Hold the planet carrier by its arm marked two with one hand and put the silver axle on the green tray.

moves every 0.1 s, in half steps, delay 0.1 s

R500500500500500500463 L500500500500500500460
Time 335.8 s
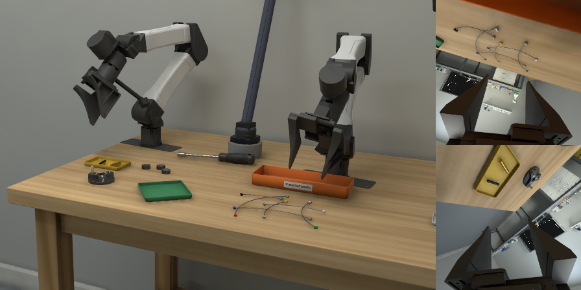C514 R420583625468569435550455426075 L552587550452560436586518452075

R496496495502496505500 L499500502501496498460
R489488487502490513500 L500502504502490496460
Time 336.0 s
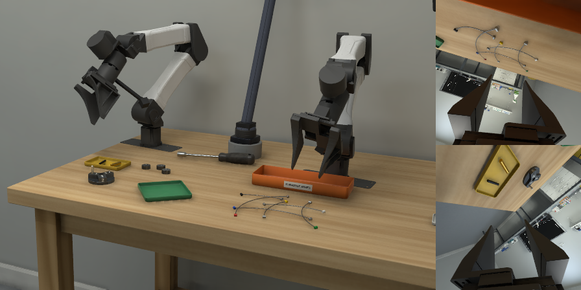C514 R420583625468569435550455427040 L552587550452560436586518452040

R487486477509480518500 L491496509500486496478
R489488465513470523500 L475486514498488495500
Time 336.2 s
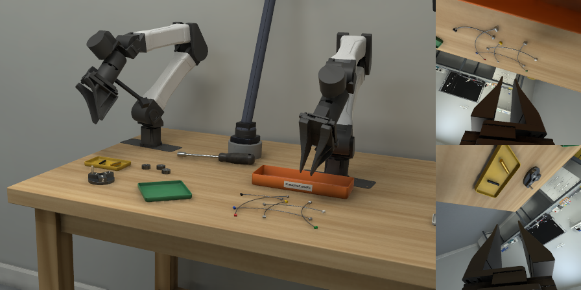C514 R420584625469571436552456427038 L551587551453561436587517453018

R492488455516460525500 L450482521496492495500
R497492451520454522500 L426480529496500495500
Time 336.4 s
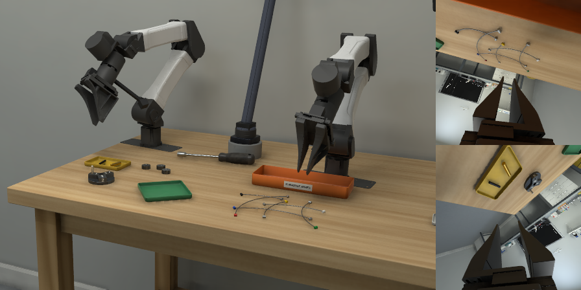C514 R421584622473573437559461430038 L548587553454561436586516452018

R501500451526450520500 L403478537496508495500
R506504451527448517500 L391476544495514497500
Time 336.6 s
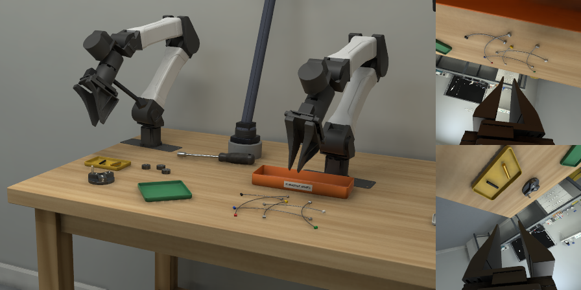C514 R422585619478575438568466434038 L541587557451562438584514447018

R509506453530448516500 L384476552496518498500
R510508455530448516500 L382474557496520500500
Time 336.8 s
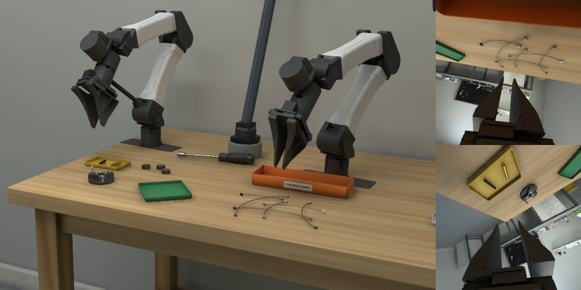C514 R423586615483578440576472441038 L533587562449564443580512441018

R513510459531448514500 L380472561497522501500
R512510461531448514500 L379474563497524501500
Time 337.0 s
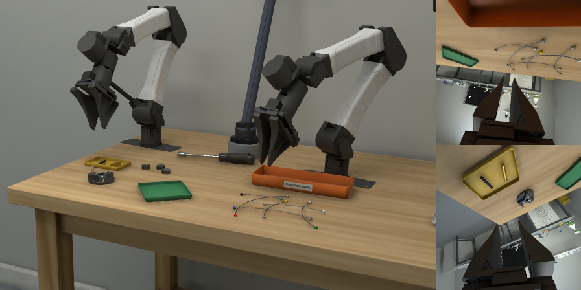C514 R424586611487582444583478449038 L524587567446566447575510435018

R511510463532448512500 L380478565499526497500
R511510463534446513500 L381482566500526496500
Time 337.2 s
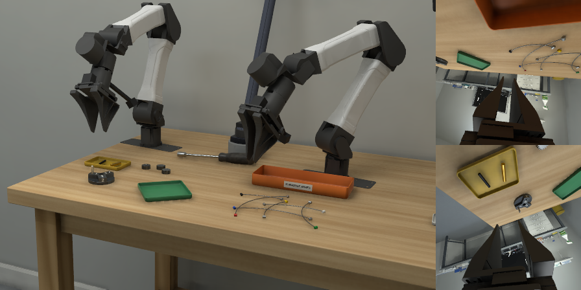C514 R425587608492585448589482458038 L516587573443567453569509428018

R510508464534446513500 L388486567499526493500
R510510464534446513500 L394492568501526489500
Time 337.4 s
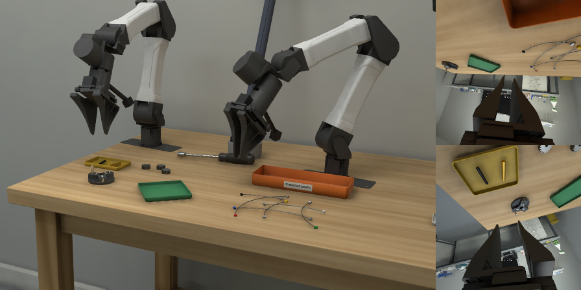C514 R426588604496588453594487467038 L508586578441569458564507423018

R511510467534446513500 L399498576501530485500
R510512469535446511500 L406502579501534480500
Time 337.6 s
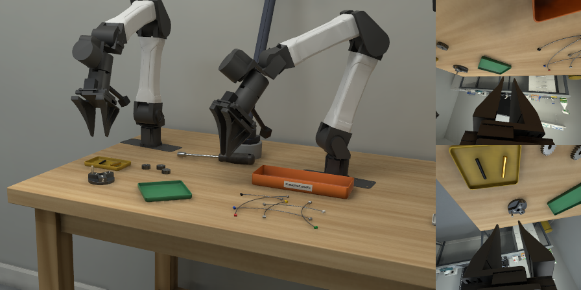C514 R426588601499591458597491478038 L500586583440571463557506418018

R510512469535446511500 L410508581503536477500
R508512468535446511500 L411510582501538476500
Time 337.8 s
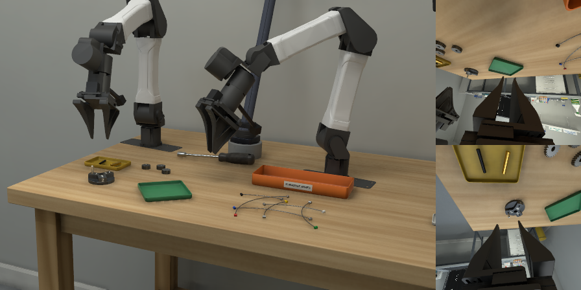C514 R427589598501593464599494488038 L492586589440573468551505414018

R508514468535446511500 L412512580501540476500
R508516468534446513500 L414512577501538476500
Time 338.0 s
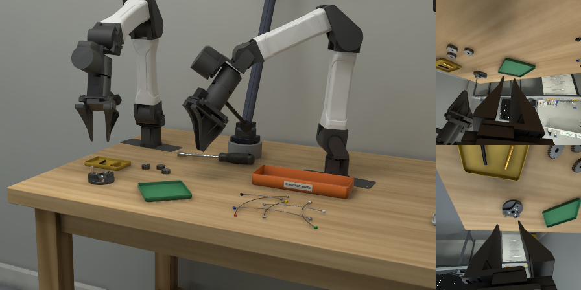C514 R428590594503595470600497499038 L485587594440575473545503411018

R508520468532446512500 L418514570500536478500
R509524466530450511500 L424514559501532480500
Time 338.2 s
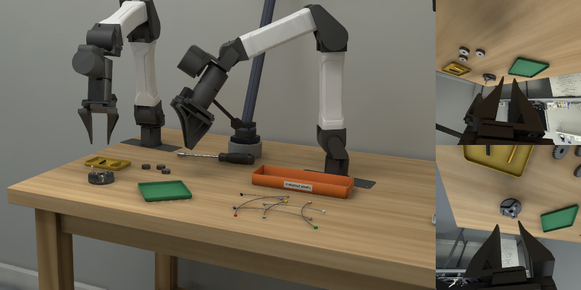C514 R429591591503597476599499511038 L478587599441578478538502407018

R508526468527456510500 L435516547499526484500
R504526471520464508500 L448518534500520487500
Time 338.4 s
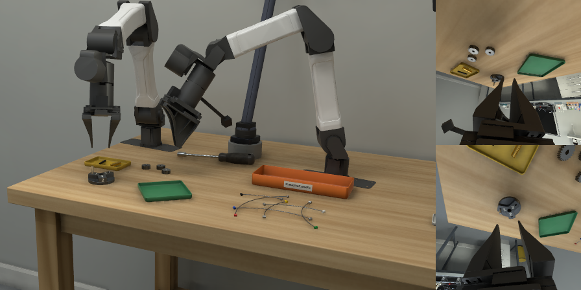C514 R430593587504598482598500521038 L471587602442579481532501405018

R503524477517474507500 L462518521
R502520483 L472516506
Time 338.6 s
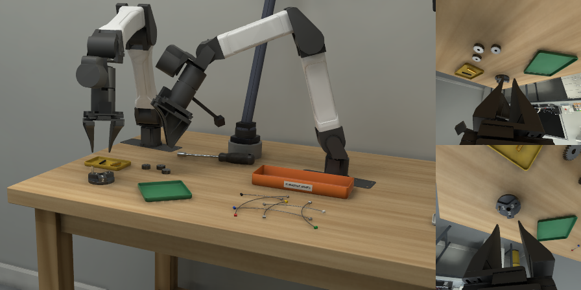C514 R430594585504599485596501527038 L468588603442580483530501405018

R502514488509488505500 L480514499499506493500
R500510491
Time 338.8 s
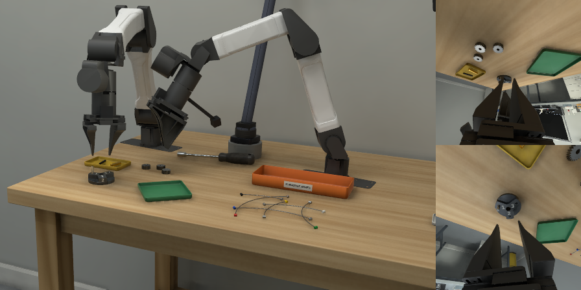C514 R431596584503599487596501530038 L466589603443580483529501404018

L492510498
hold
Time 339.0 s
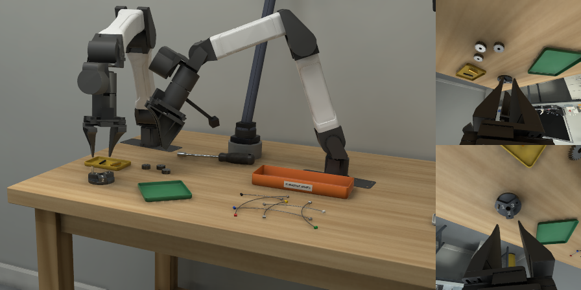C514 R431596584503599488595501530038 L465589603443581483529500404018

R499504497504496502500
hold
hold
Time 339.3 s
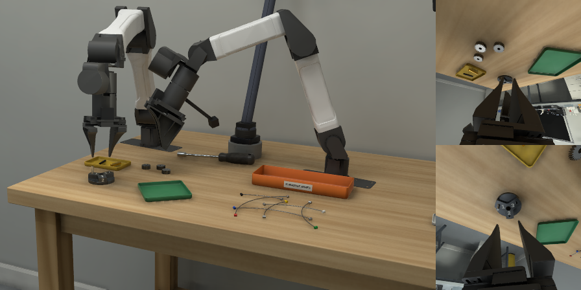C514 R431596584503599488595501530038 L465589603443581483529500404018

R505512482498502499500
R510522469495506497500
R513544457497512494500
R516566448497514492500
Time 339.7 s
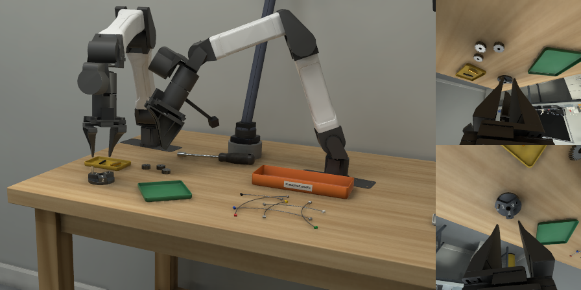C514 R431596583504599488595500530038 L465589603443581483529500404018

R517582455502512492500
R518586471504508493500
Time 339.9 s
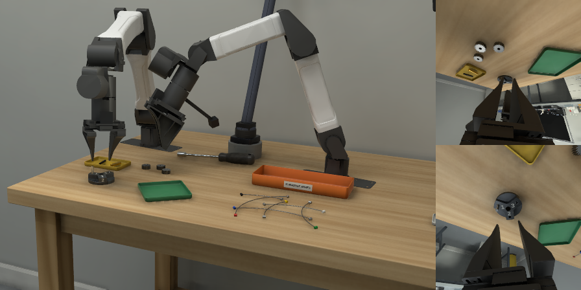C514 R431600581504599489596499527038 L465589603443581483529500404018

R517576489506504494500
R515560501506502494500
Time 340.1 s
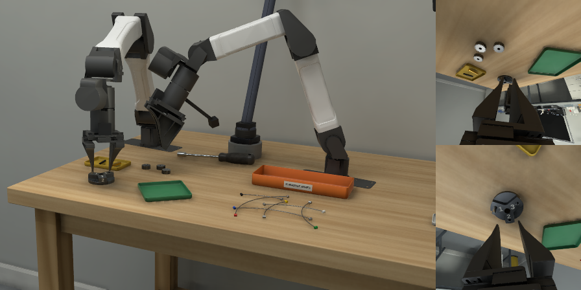C514 R432606580505599491597497525038 L465589603443581483529500404018

R514546507507500495500
R514540512
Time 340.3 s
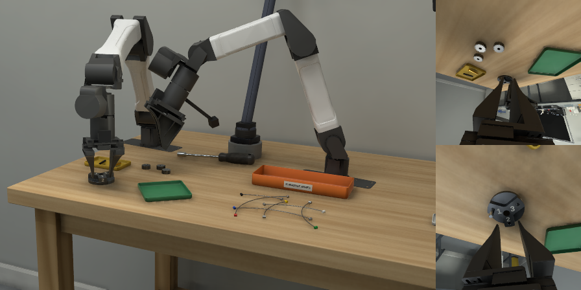C514 R432608579505599490597497525038 L465589603443581483529500404018

hold
R512528507506500497500
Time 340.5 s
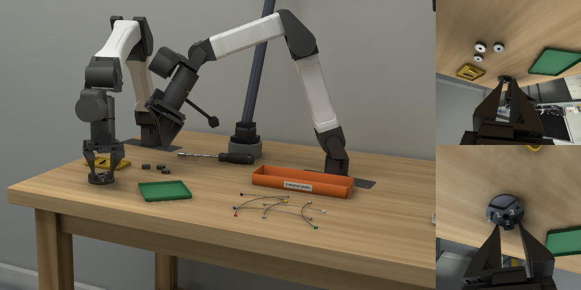C514 R432610580506599492597497525038 L465589603443581483529500404018

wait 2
R512528507506500497462
hold
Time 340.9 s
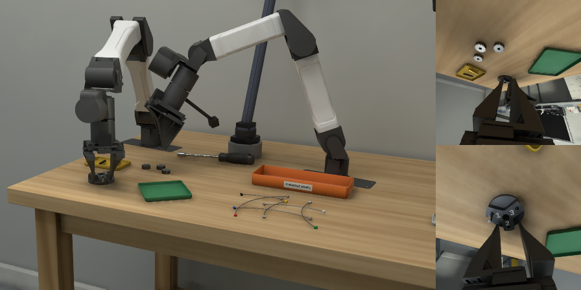C514 R432610580506599492597497525038 L465589603443581483529500404018

hold
hold
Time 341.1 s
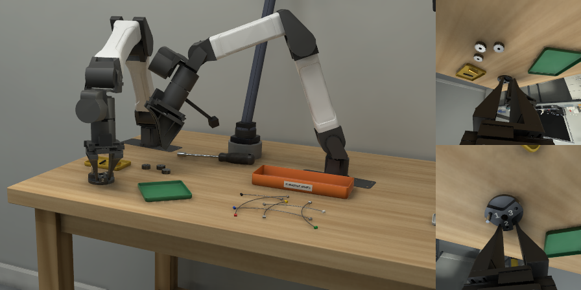C514 R432610580506599492597496525019 L465589603443581483529500404018

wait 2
R512498515507510495500 L492504494498500499500
R515470524512522490500 L489500487495500502500
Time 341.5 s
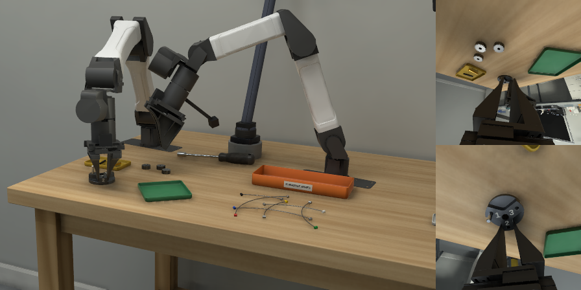C514 R432610580506599492597496525020 L465589603443581483529500404018

R518454530520546488500
R523442533527572483500 L486498488
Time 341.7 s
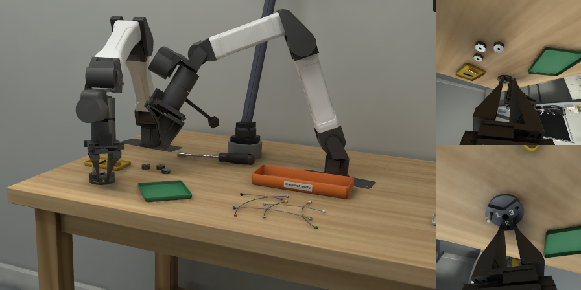C514 R433609581507600494598494520020 L465589603443581483529500404018

R524436524531592480500 L479494493494500506500
R518442517534606477500 L468488497493500510500
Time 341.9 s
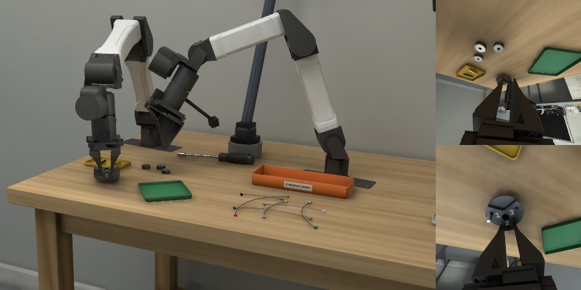C514 R434604582509599496599491505020 L465589603443581483529500404018

R516454517538612475500 L458482498491500513500
R515464515539614473500 L446478496486500518500
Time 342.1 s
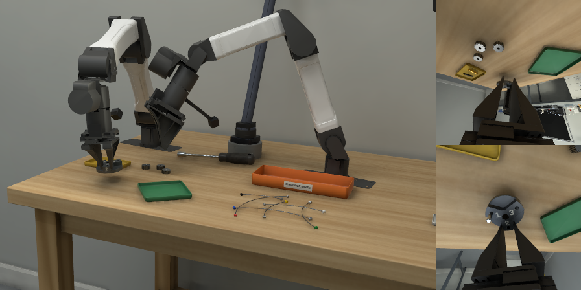C514 R434601581514599499596486475020 L464588603442579482529499404018

R515468510537612472500 L433474494483500523500
R513470505536612471500 L425472492479500527500
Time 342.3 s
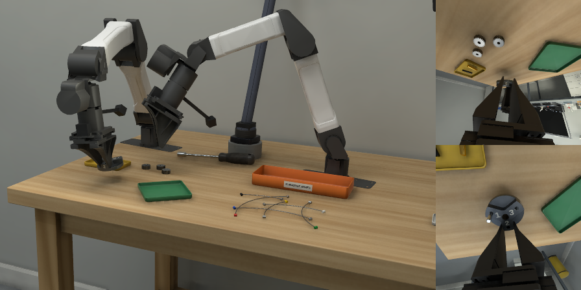C514 R434600582517598502590485458020 L461587602440577480530498404018

R512474504534610470500 L420474494474500532500
R508480502532610469500 L418476493470500536500
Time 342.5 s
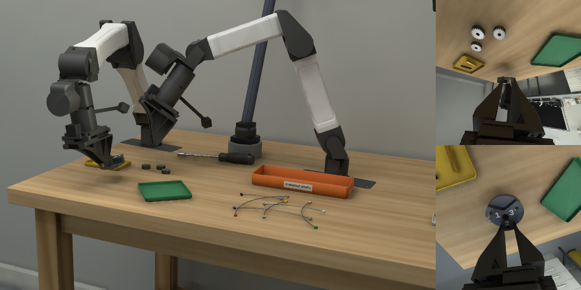C514 R433599582522598503577485438020 L458586602436573477530496405018

R504482502530610468500 L416478492465500540500
R501482498526610468500 L419484491462500541500
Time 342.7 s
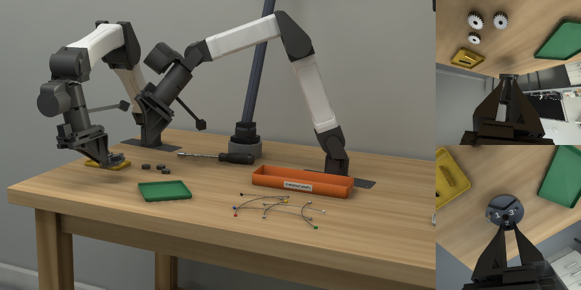C514 R432598581526596502560485421020 L453583602430567473530493405018

R498484499524606467500 L428492491464500538500
R496478495519602469500 L437504491465500531500
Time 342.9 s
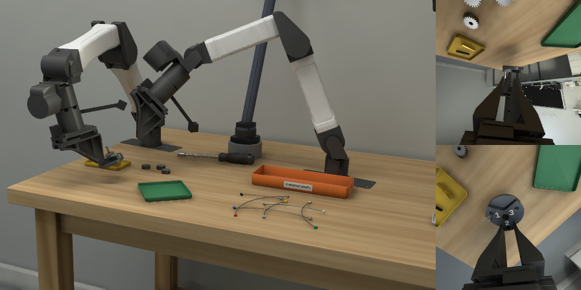C514 R431600583532595503540490409020 L448581602424557469531489405018

R494468490511592474500 L443512493471500525500
R492458489504582480500 L447514493475500521500
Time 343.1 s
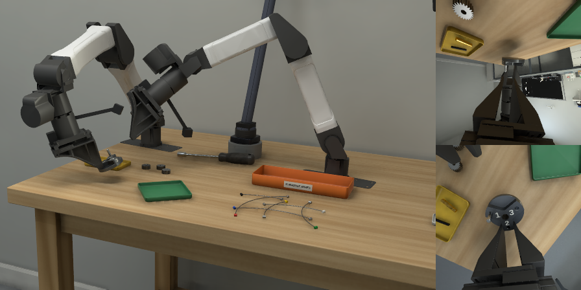C514 R429602584537593503520495402020 L444581601421551466531485406018

R495450493500566482500 L452512488480500517500
R498450495497550485500 L455514483485500512500
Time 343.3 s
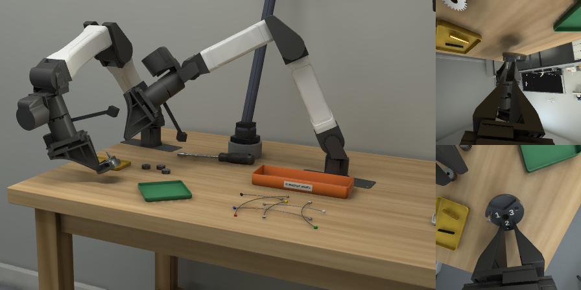C514 R428602585539592500504499400020 L441581601419545464532483407018

R502454496494536486500 L457512487489500508500
R505460498 L458508489495502504500
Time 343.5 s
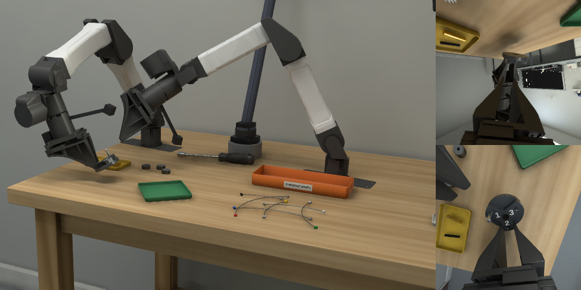C514 R427601586540592498495500400020 L439583600418543463532481407018

R508460497 L460504495
R509460496 L462496496500504504500
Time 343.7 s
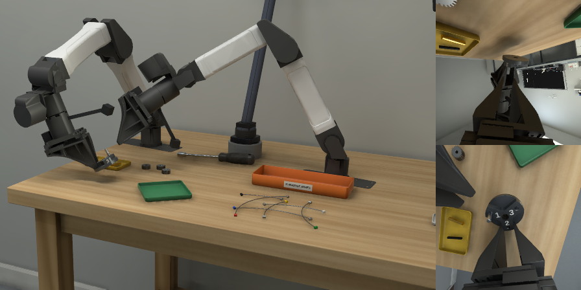C514 R427602586541591498492501400020 L437584600418543463532481407018

R509456491489508492500 L471498496
L476506494
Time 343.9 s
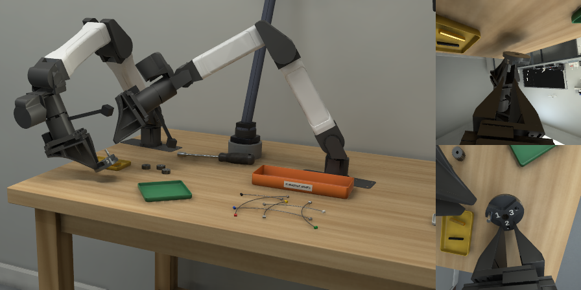C514 R427602587541591498491502400020 L435582600417542463532482407018

L481512492498502499500
L483514493
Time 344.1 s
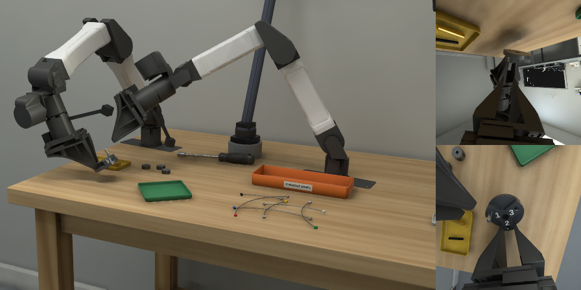C514 R427602587541591498491502400020 L435583599417542463532482407018

hold
L485508494
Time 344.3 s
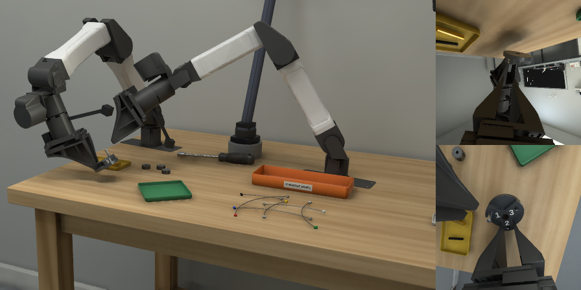C514 R427602587541591498491502400020 L435583599417542463532481407018

hold
hold
hold
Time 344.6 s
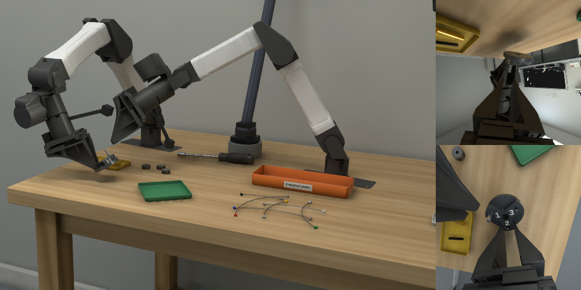C514 R427602587541591498491502400020 L435583599417542463532482407018

hold
L489516490501496503500
L491526484503490504500
L483532477506486506500
L473536470510482507500
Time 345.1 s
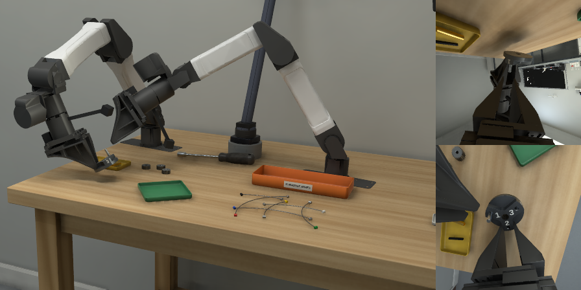C514 R427602587541591498491502400020 L434583599417542463532482407018

L468540467509482505500
L465534468507484504500
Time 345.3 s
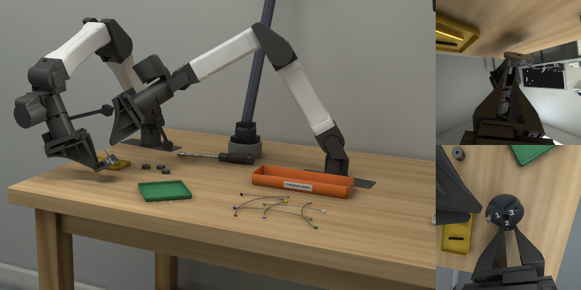C514 R427602587541591498491502400020 L433587598418543461535484408018

L465520477504490505500
L469508486502496505500
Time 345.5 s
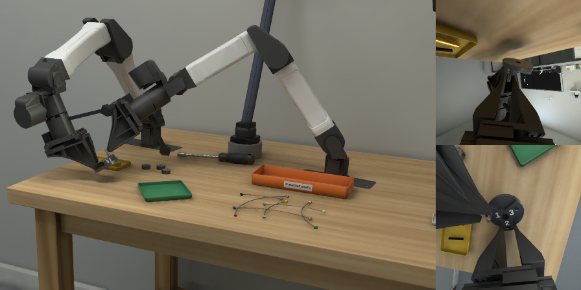C514 R427602587541591498491502400020 L431589596419543460537485408018

L475504491501500503500
L480506494
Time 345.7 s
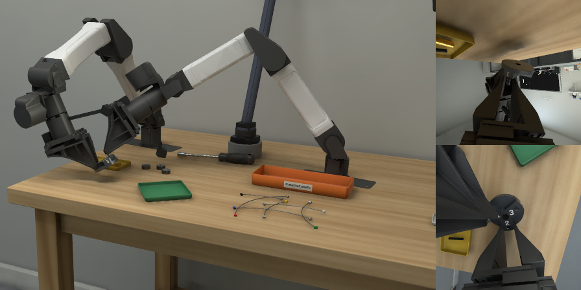C514 R427602587541591498491502400020 L430589596419542460537485408018

L483508493
hold
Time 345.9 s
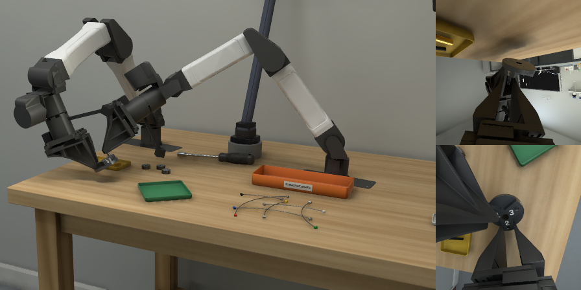C514 R427602587541591498491502400020 L429589596418542460537485408018

hold
R512458490489506492500 L489512494500500500497
R514462491490506493500 L491510495
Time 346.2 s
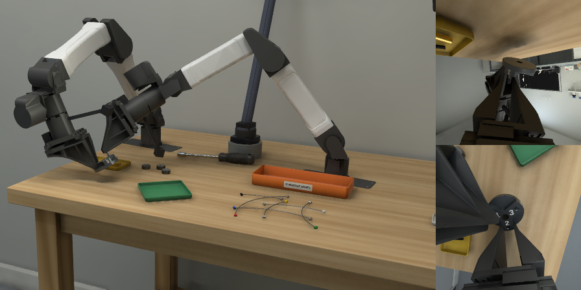C514 R427602587541591498491502400020 L429589596418542460537485408018

R515466492491504491500 L491508495
R517470493493504492500 L493506496498500499500
R519474494 L494506499
R519476494495502493500 L495504497
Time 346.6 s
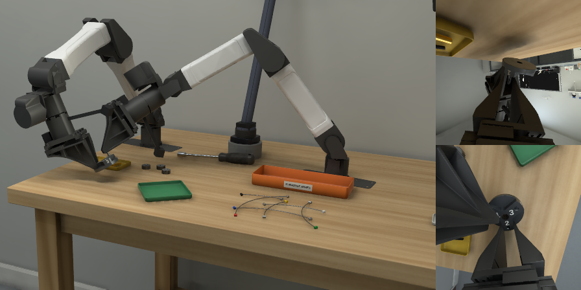C514 R427602587541591498491502400020 L429589596418542460537485408015

R519476494494504490500 L497500492498498499497
R518472491 L500498487496498500500
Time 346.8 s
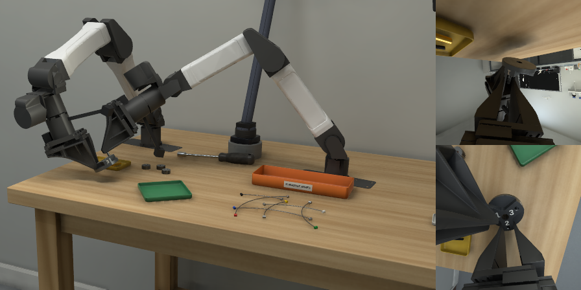C514 R427603587541591498491502400020 L429588596418542460537485408012

R517472489 L501498485496496500497
hold
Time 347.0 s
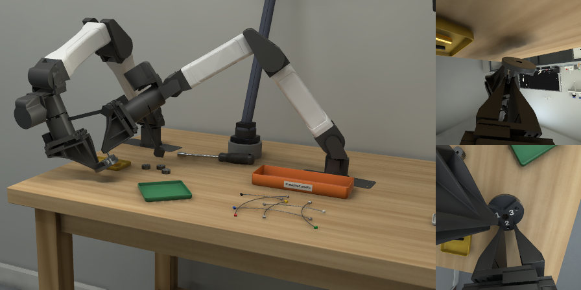C514 R427603587541591498492502400020 L429588596418542460537485408009

R518474487491504491500 L496490486496498498497
R518476487 L486480488496498500500
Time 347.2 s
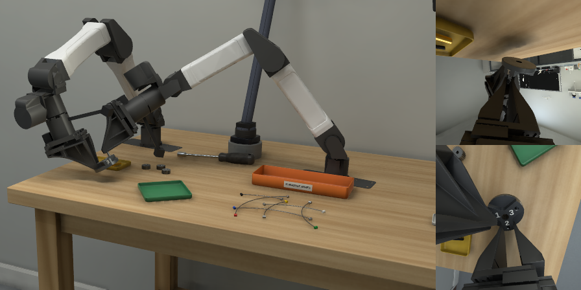C514 R427603587541591499491502400020 L429588596418542460537485408005

R520476488490504493500 L478464491496498503500
R520478488 L468448492497498505500
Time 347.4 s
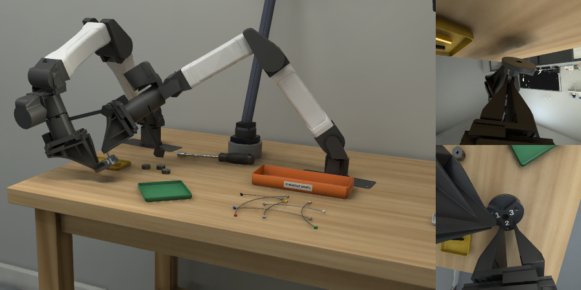C514 R427602587542591498491502400020 L429588596418542460537485408005

R522478489 L468450492498498508500
L474468493
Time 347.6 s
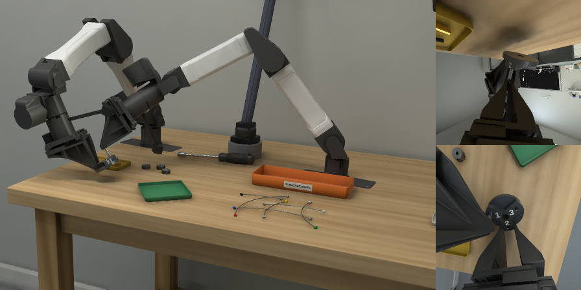C514 R428603587542591498491502400020 L427583596417539460538486408005

L493512492497498494500
R521468491 L507550490496498482500
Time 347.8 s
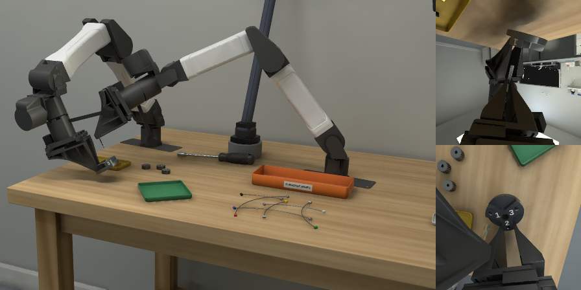C514 R428604587542591498491502400020 L424577596415536460538489408005

L512560490495498479500
hold
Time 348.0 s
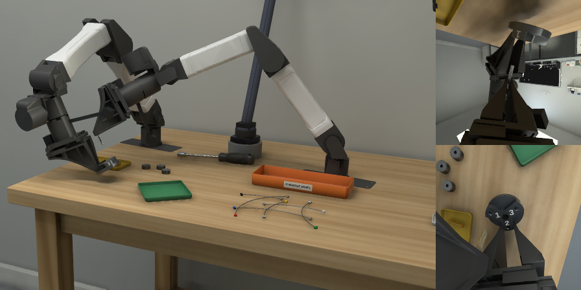C514 R428604587542591498491502400020 L425578596416537460538488408005

hold
L506530489
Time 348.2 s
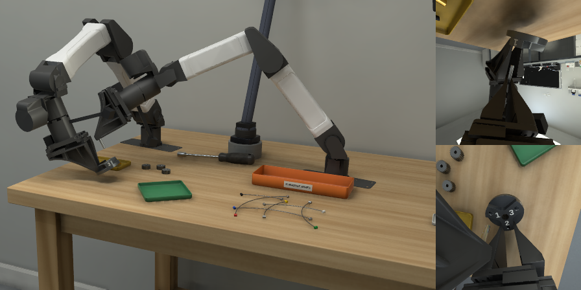C514 R428604587542591498491502400020 L425581596417540460538486408005

L503522490
R518466491490500493500 L504520493
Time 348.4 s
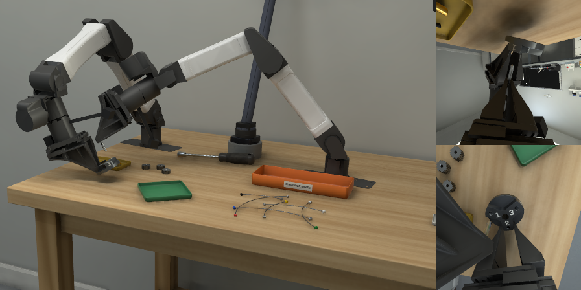C514 R428604587542591498491502400020 L426582596418540460538486408005

R516468499491486495500 L511512501498496499500
R513472509489468499500 L522502514500496504500
R513474514486442501500 L546490524502494510500
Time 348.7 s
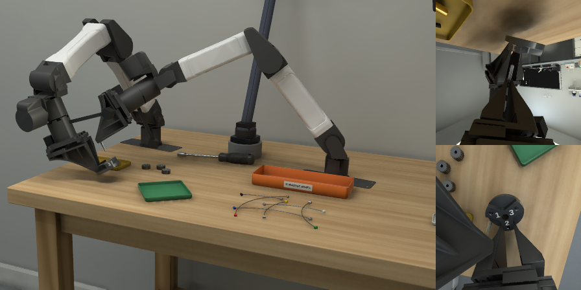C514 R428604587542591499496501400020 L426584597418541460538485409005

R512476515483420507500 L573474529503496515500
R510480512478402511500 L600452533506500519500
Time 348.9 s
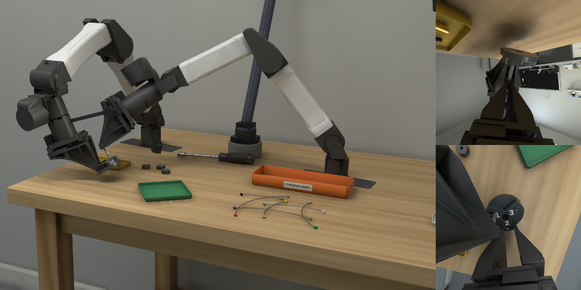C514 R428603588539592500507497400020 L430587597419542459538485409005

R507486508476392512500 L626450523508504515500
R506488506475386514500 L648490490514510496500
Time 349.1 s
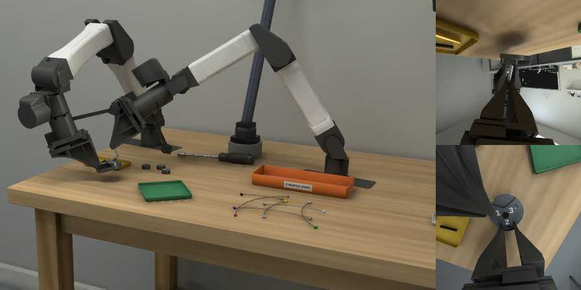C514 R429602587535594502529492405020 L439585601418541461537486408005

R504492500476386515500 L658532454523512474500
R503496490475386518500 L659566439544512442500
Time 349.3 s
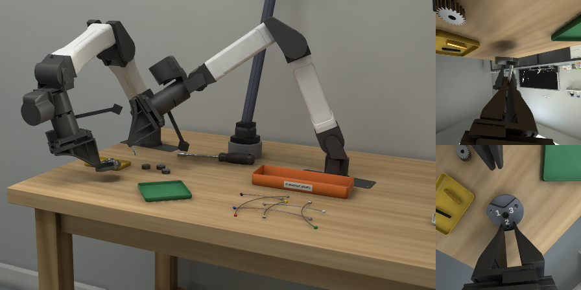C514 R429602586530595504551487415020 L450585599418544463534487407005

R499498481471386521500 L656586422565504412500
R496490473469388524500 L632582416572498402500
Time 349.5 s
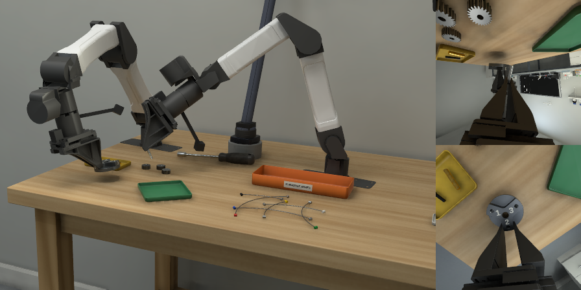C514 R430602584524597504571485431020 L459589591424556468532491406005

R494482468466390525500 L599566419573494405500
R495478466466400525500 L551558421562494426500
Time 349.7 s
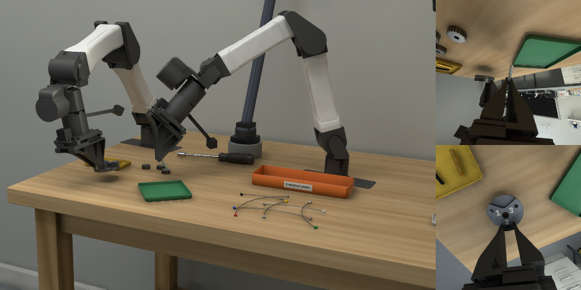C514 R430602583519598504586485450020 L465592582437574476534499406005

R500474470468412522500 L521572421547496441500
R503472481475428518500 L510586430531496458500
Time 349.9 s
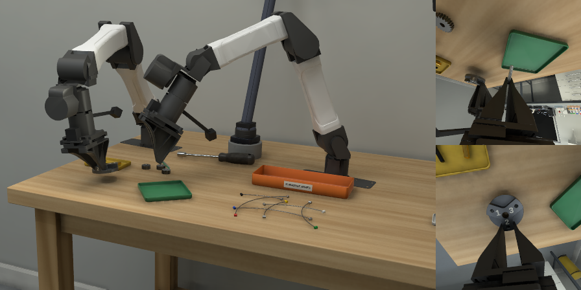C514 R431603581515599502595486470020 L464594574446582483537505407005

R505470491479444514500 L500586444517498473500
R506466501 L500578466
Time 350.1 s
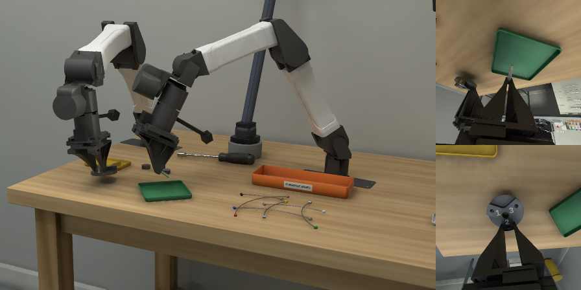C514 R431603580512599499598488485020 L464600569453588487540507409005

R507464504489474508500 L506568485504502488500
R505464503490486506500 L511558497503504490500
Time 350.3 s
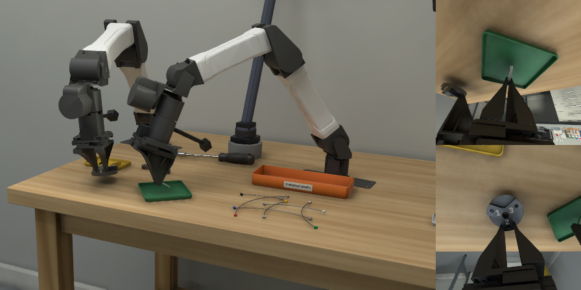C514 R432603581511599499599489491020 L465605567457589487541507409005

R504464500 L514552503502504492500
R504466502493496505500 L511544501501504494500
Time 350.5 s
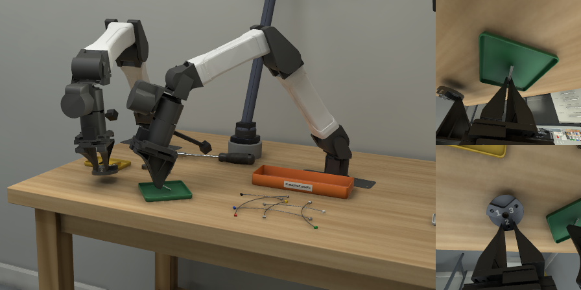C514 R432603581511599499599489493020 L465605567456589487541507409005

R502466501 L506536501500504496500
L506528501502504496500
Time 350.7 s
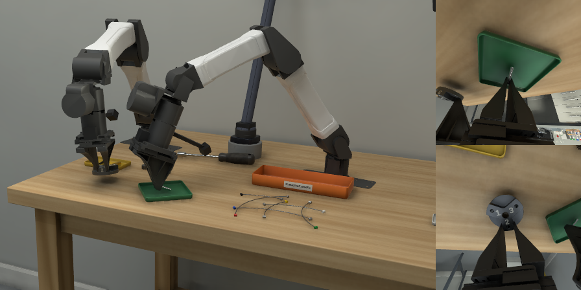C514 R432603581511599499599489493020 L465606567456589487541507409005

hold
hold
L505526503502504496509
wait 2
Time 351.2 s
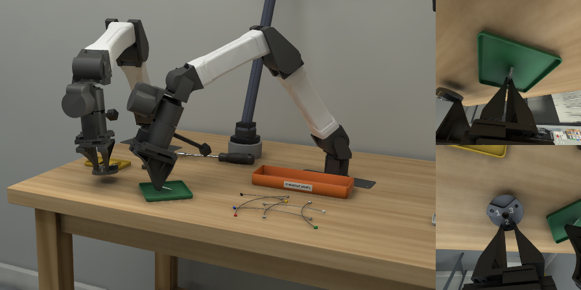C514 R432603581511599499599489493020 L465606566456589487541507409005

hold
hold
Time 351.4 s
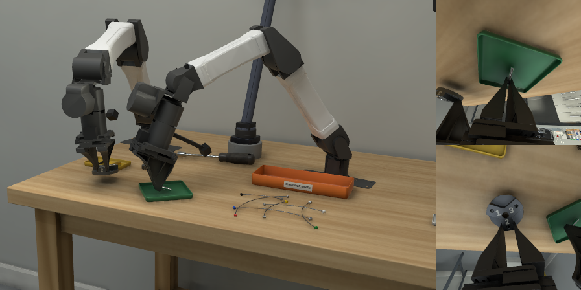C514 R432603581511599499599489493020 L465606566456589487541507409005

L506526501
hold
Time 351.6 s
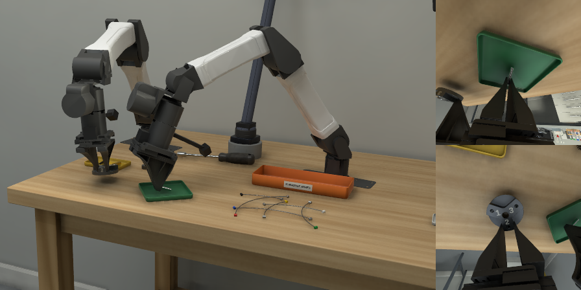C514 R432603581511599499599489493020 L465606566456589487541507409014

hold
hold
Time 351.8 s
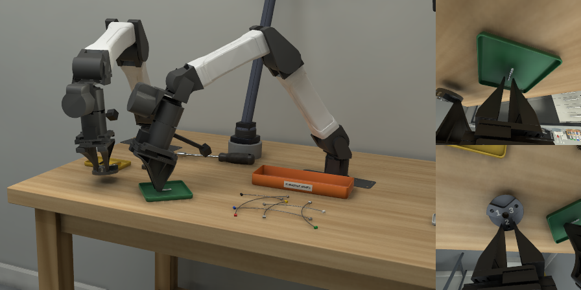C514 R432603581511599499599489493020 L465607566456589487540507409014

hold
R498460495490488506500 L507498495497502496516
R494458490486478509500 L509472491494500499500
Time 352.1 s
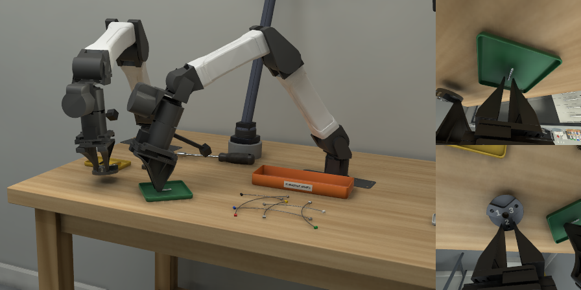C514 R432603581511599499599489493020 L465606566456589487540507409016

R491466479480464512500 L521442500491500504500
R489478469474454516500 L536412510490500511500
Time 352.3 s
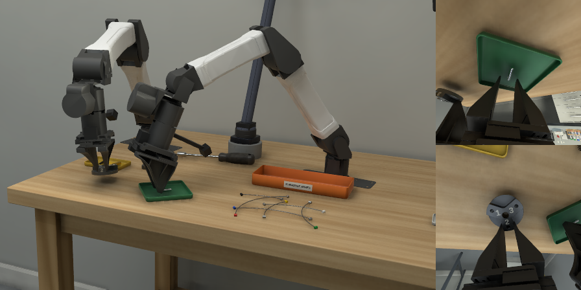C514 R432603581510599499599490498020 L465606566456589487541506409030

R490490468471448516500 L558392519490500519500
R492498476471450516500 L575384526489498526500
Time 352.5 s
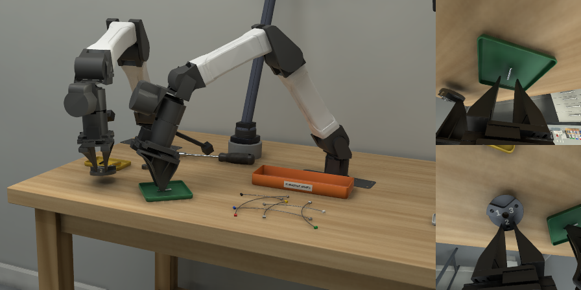C514 R432604579508600495599492508020 L468601568455588486541506409030

R495500484476456515500 L575400526490498528500
R496498491482466513500 L566428526490498527500
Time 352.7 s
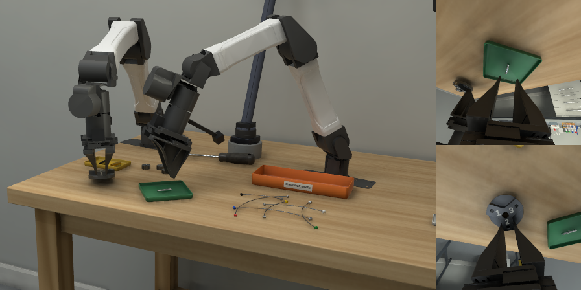C514 R432607579508599493598494518020 L475593570450585484540506409030

R497496494485478510500 L551458520
R497504496491486509500 L537478515
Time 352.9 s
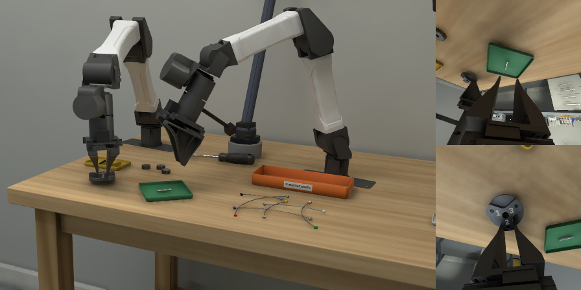C514 R433607579507599492597495524020 L480589572446582482540507409030

R496512498494492506500 L522486509
R497518501500496504500 L511486506
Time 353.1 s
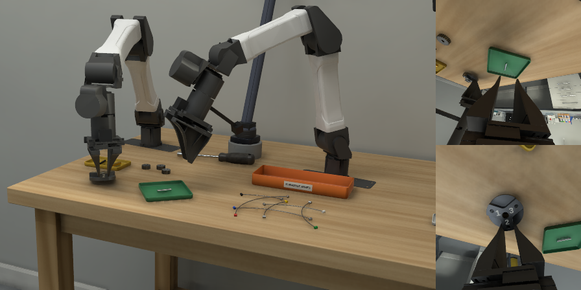C514 R433607579507599491597496525020 L483588573446582482540507409030

R496520503 L503486504
R497520505
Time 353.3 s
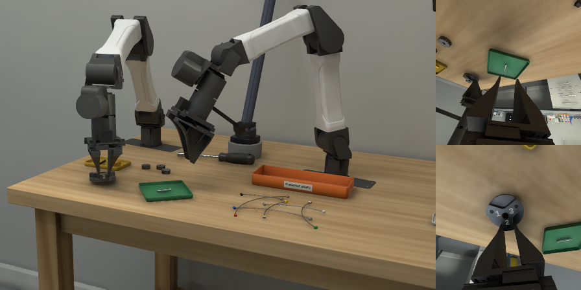C514 R433607579507599491597496526020 L483588573446582482540507409030

R497520505503496504500
hold
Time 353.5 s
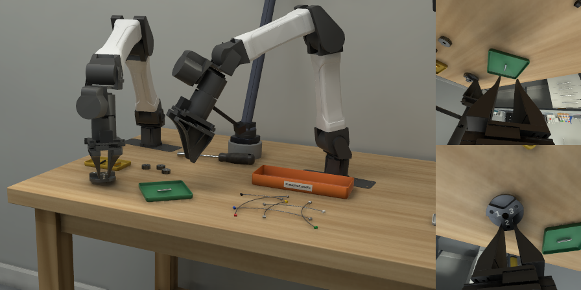C514 R433608579507599490597496526020 L483588573445582482540507409030

hold
hold
R500514504502496501522
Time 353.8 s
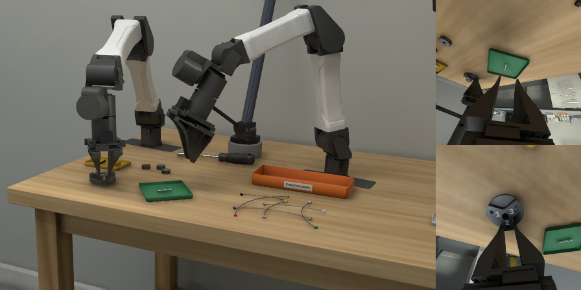C514 R433608579506599490597496526020 L483588573445582482540507409030

R501512503
R502512501500496500500
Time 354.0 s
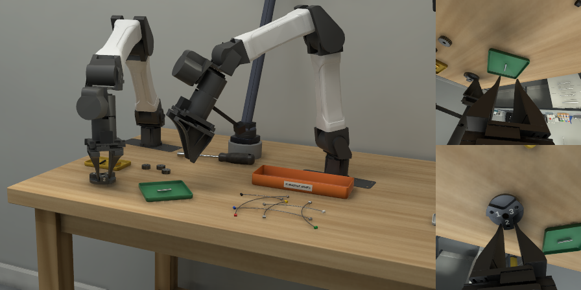C514 R433608579507599490597496526042 L483588573445582482540507409030

R503508499498496499500
R504494493491496495500
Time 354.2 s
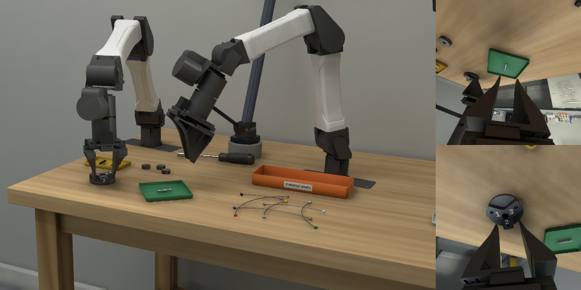C514 R433608579507599490596496526042 L483588573445582482540507409030

R504476488482496491500
R505446487471494487500
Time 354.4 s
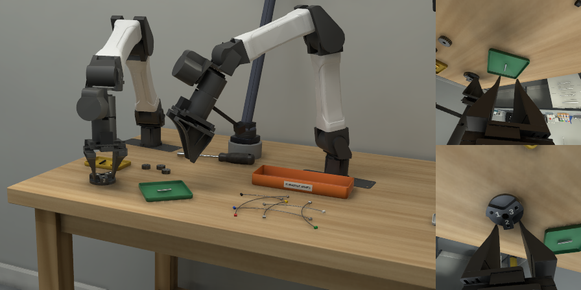C514 R433609579508599490596495526042 L483588573445582482540507409030

R507416486456494486500
R502394501447494485500
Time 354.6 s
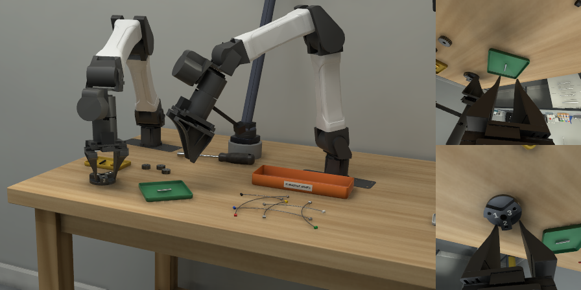C514 R434607580511598486596493527042 L483588573445582482540507409030

R498388517443496488500
R497408535451496490500
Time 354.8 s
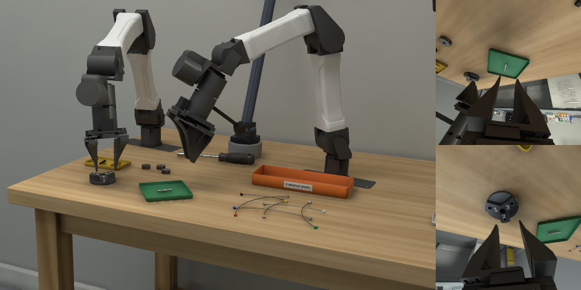C514 R434599581513596474596494528042 L483588573445582482540507409030

R499436545462498491500
R500464543
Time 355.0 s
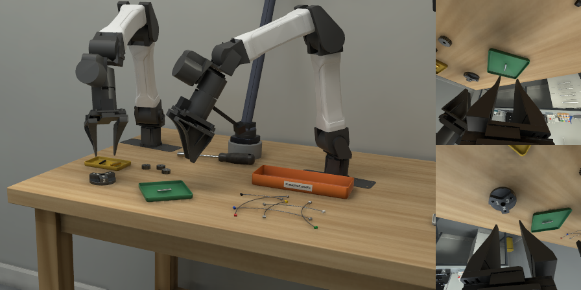C514 R433593585515592465596495528042 L483588573445582482540507409030

R502482535485498494500
R500488522490498497500
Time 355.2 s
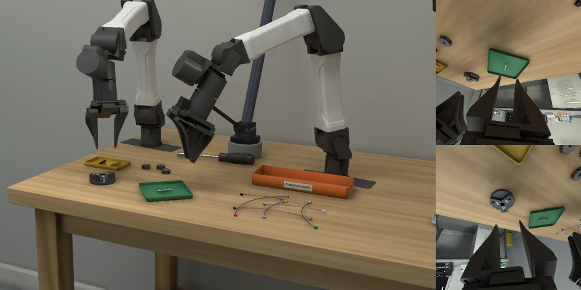C514 R433591589516591462596495528042 L483588573445582482540507409030

R500490513
hold
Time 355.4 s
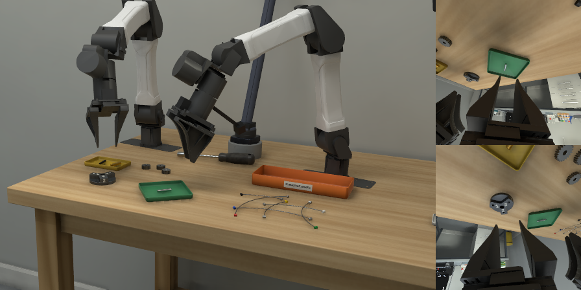C514 R433591590516591462596495528042 L483588573445582482540507409030

hold
hold
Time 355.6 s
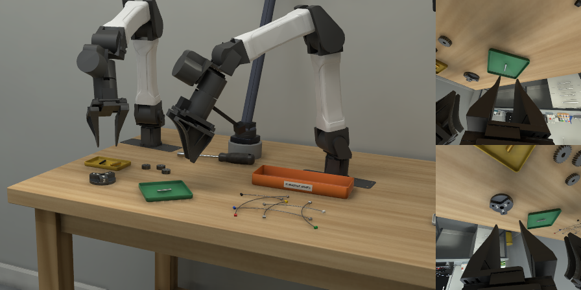C514 R433591591516591461596495528042 L483588573445582482540507409030

hold
hold
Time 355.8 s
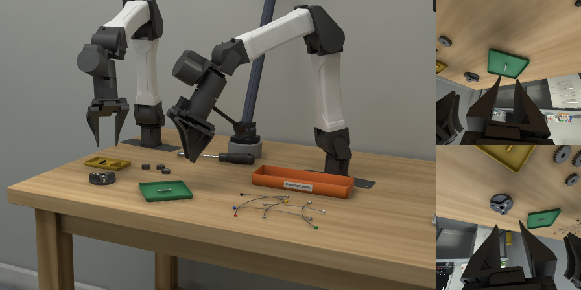C514 R433591590516591461596495528042 L483588573445582482540507409030

hold
R498492499
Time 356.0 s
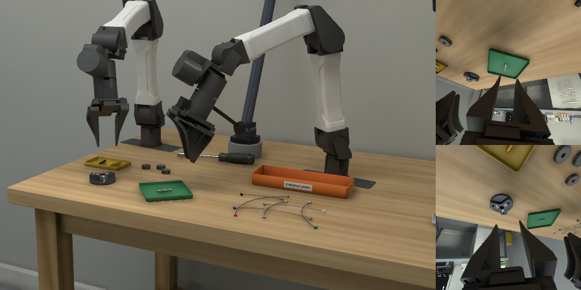C514 R433591590516591461596495528042 L483588573445582482540507409030

hold
hold
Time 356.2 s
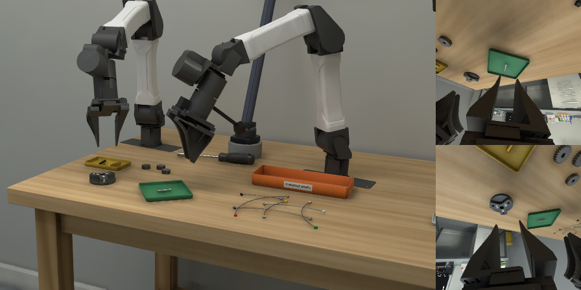C514 R433591590516591461596495528042 L483588573445582482540507409030

hold
hold
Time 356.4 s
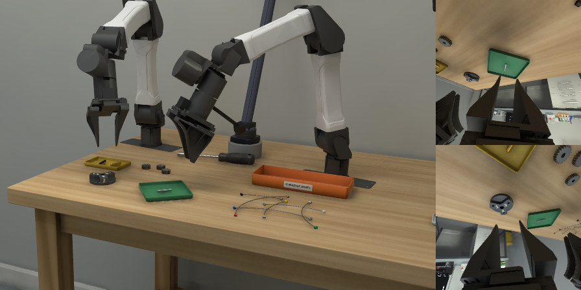C514 R433591590516591461596495528042 L483588573445582482540507409030

done
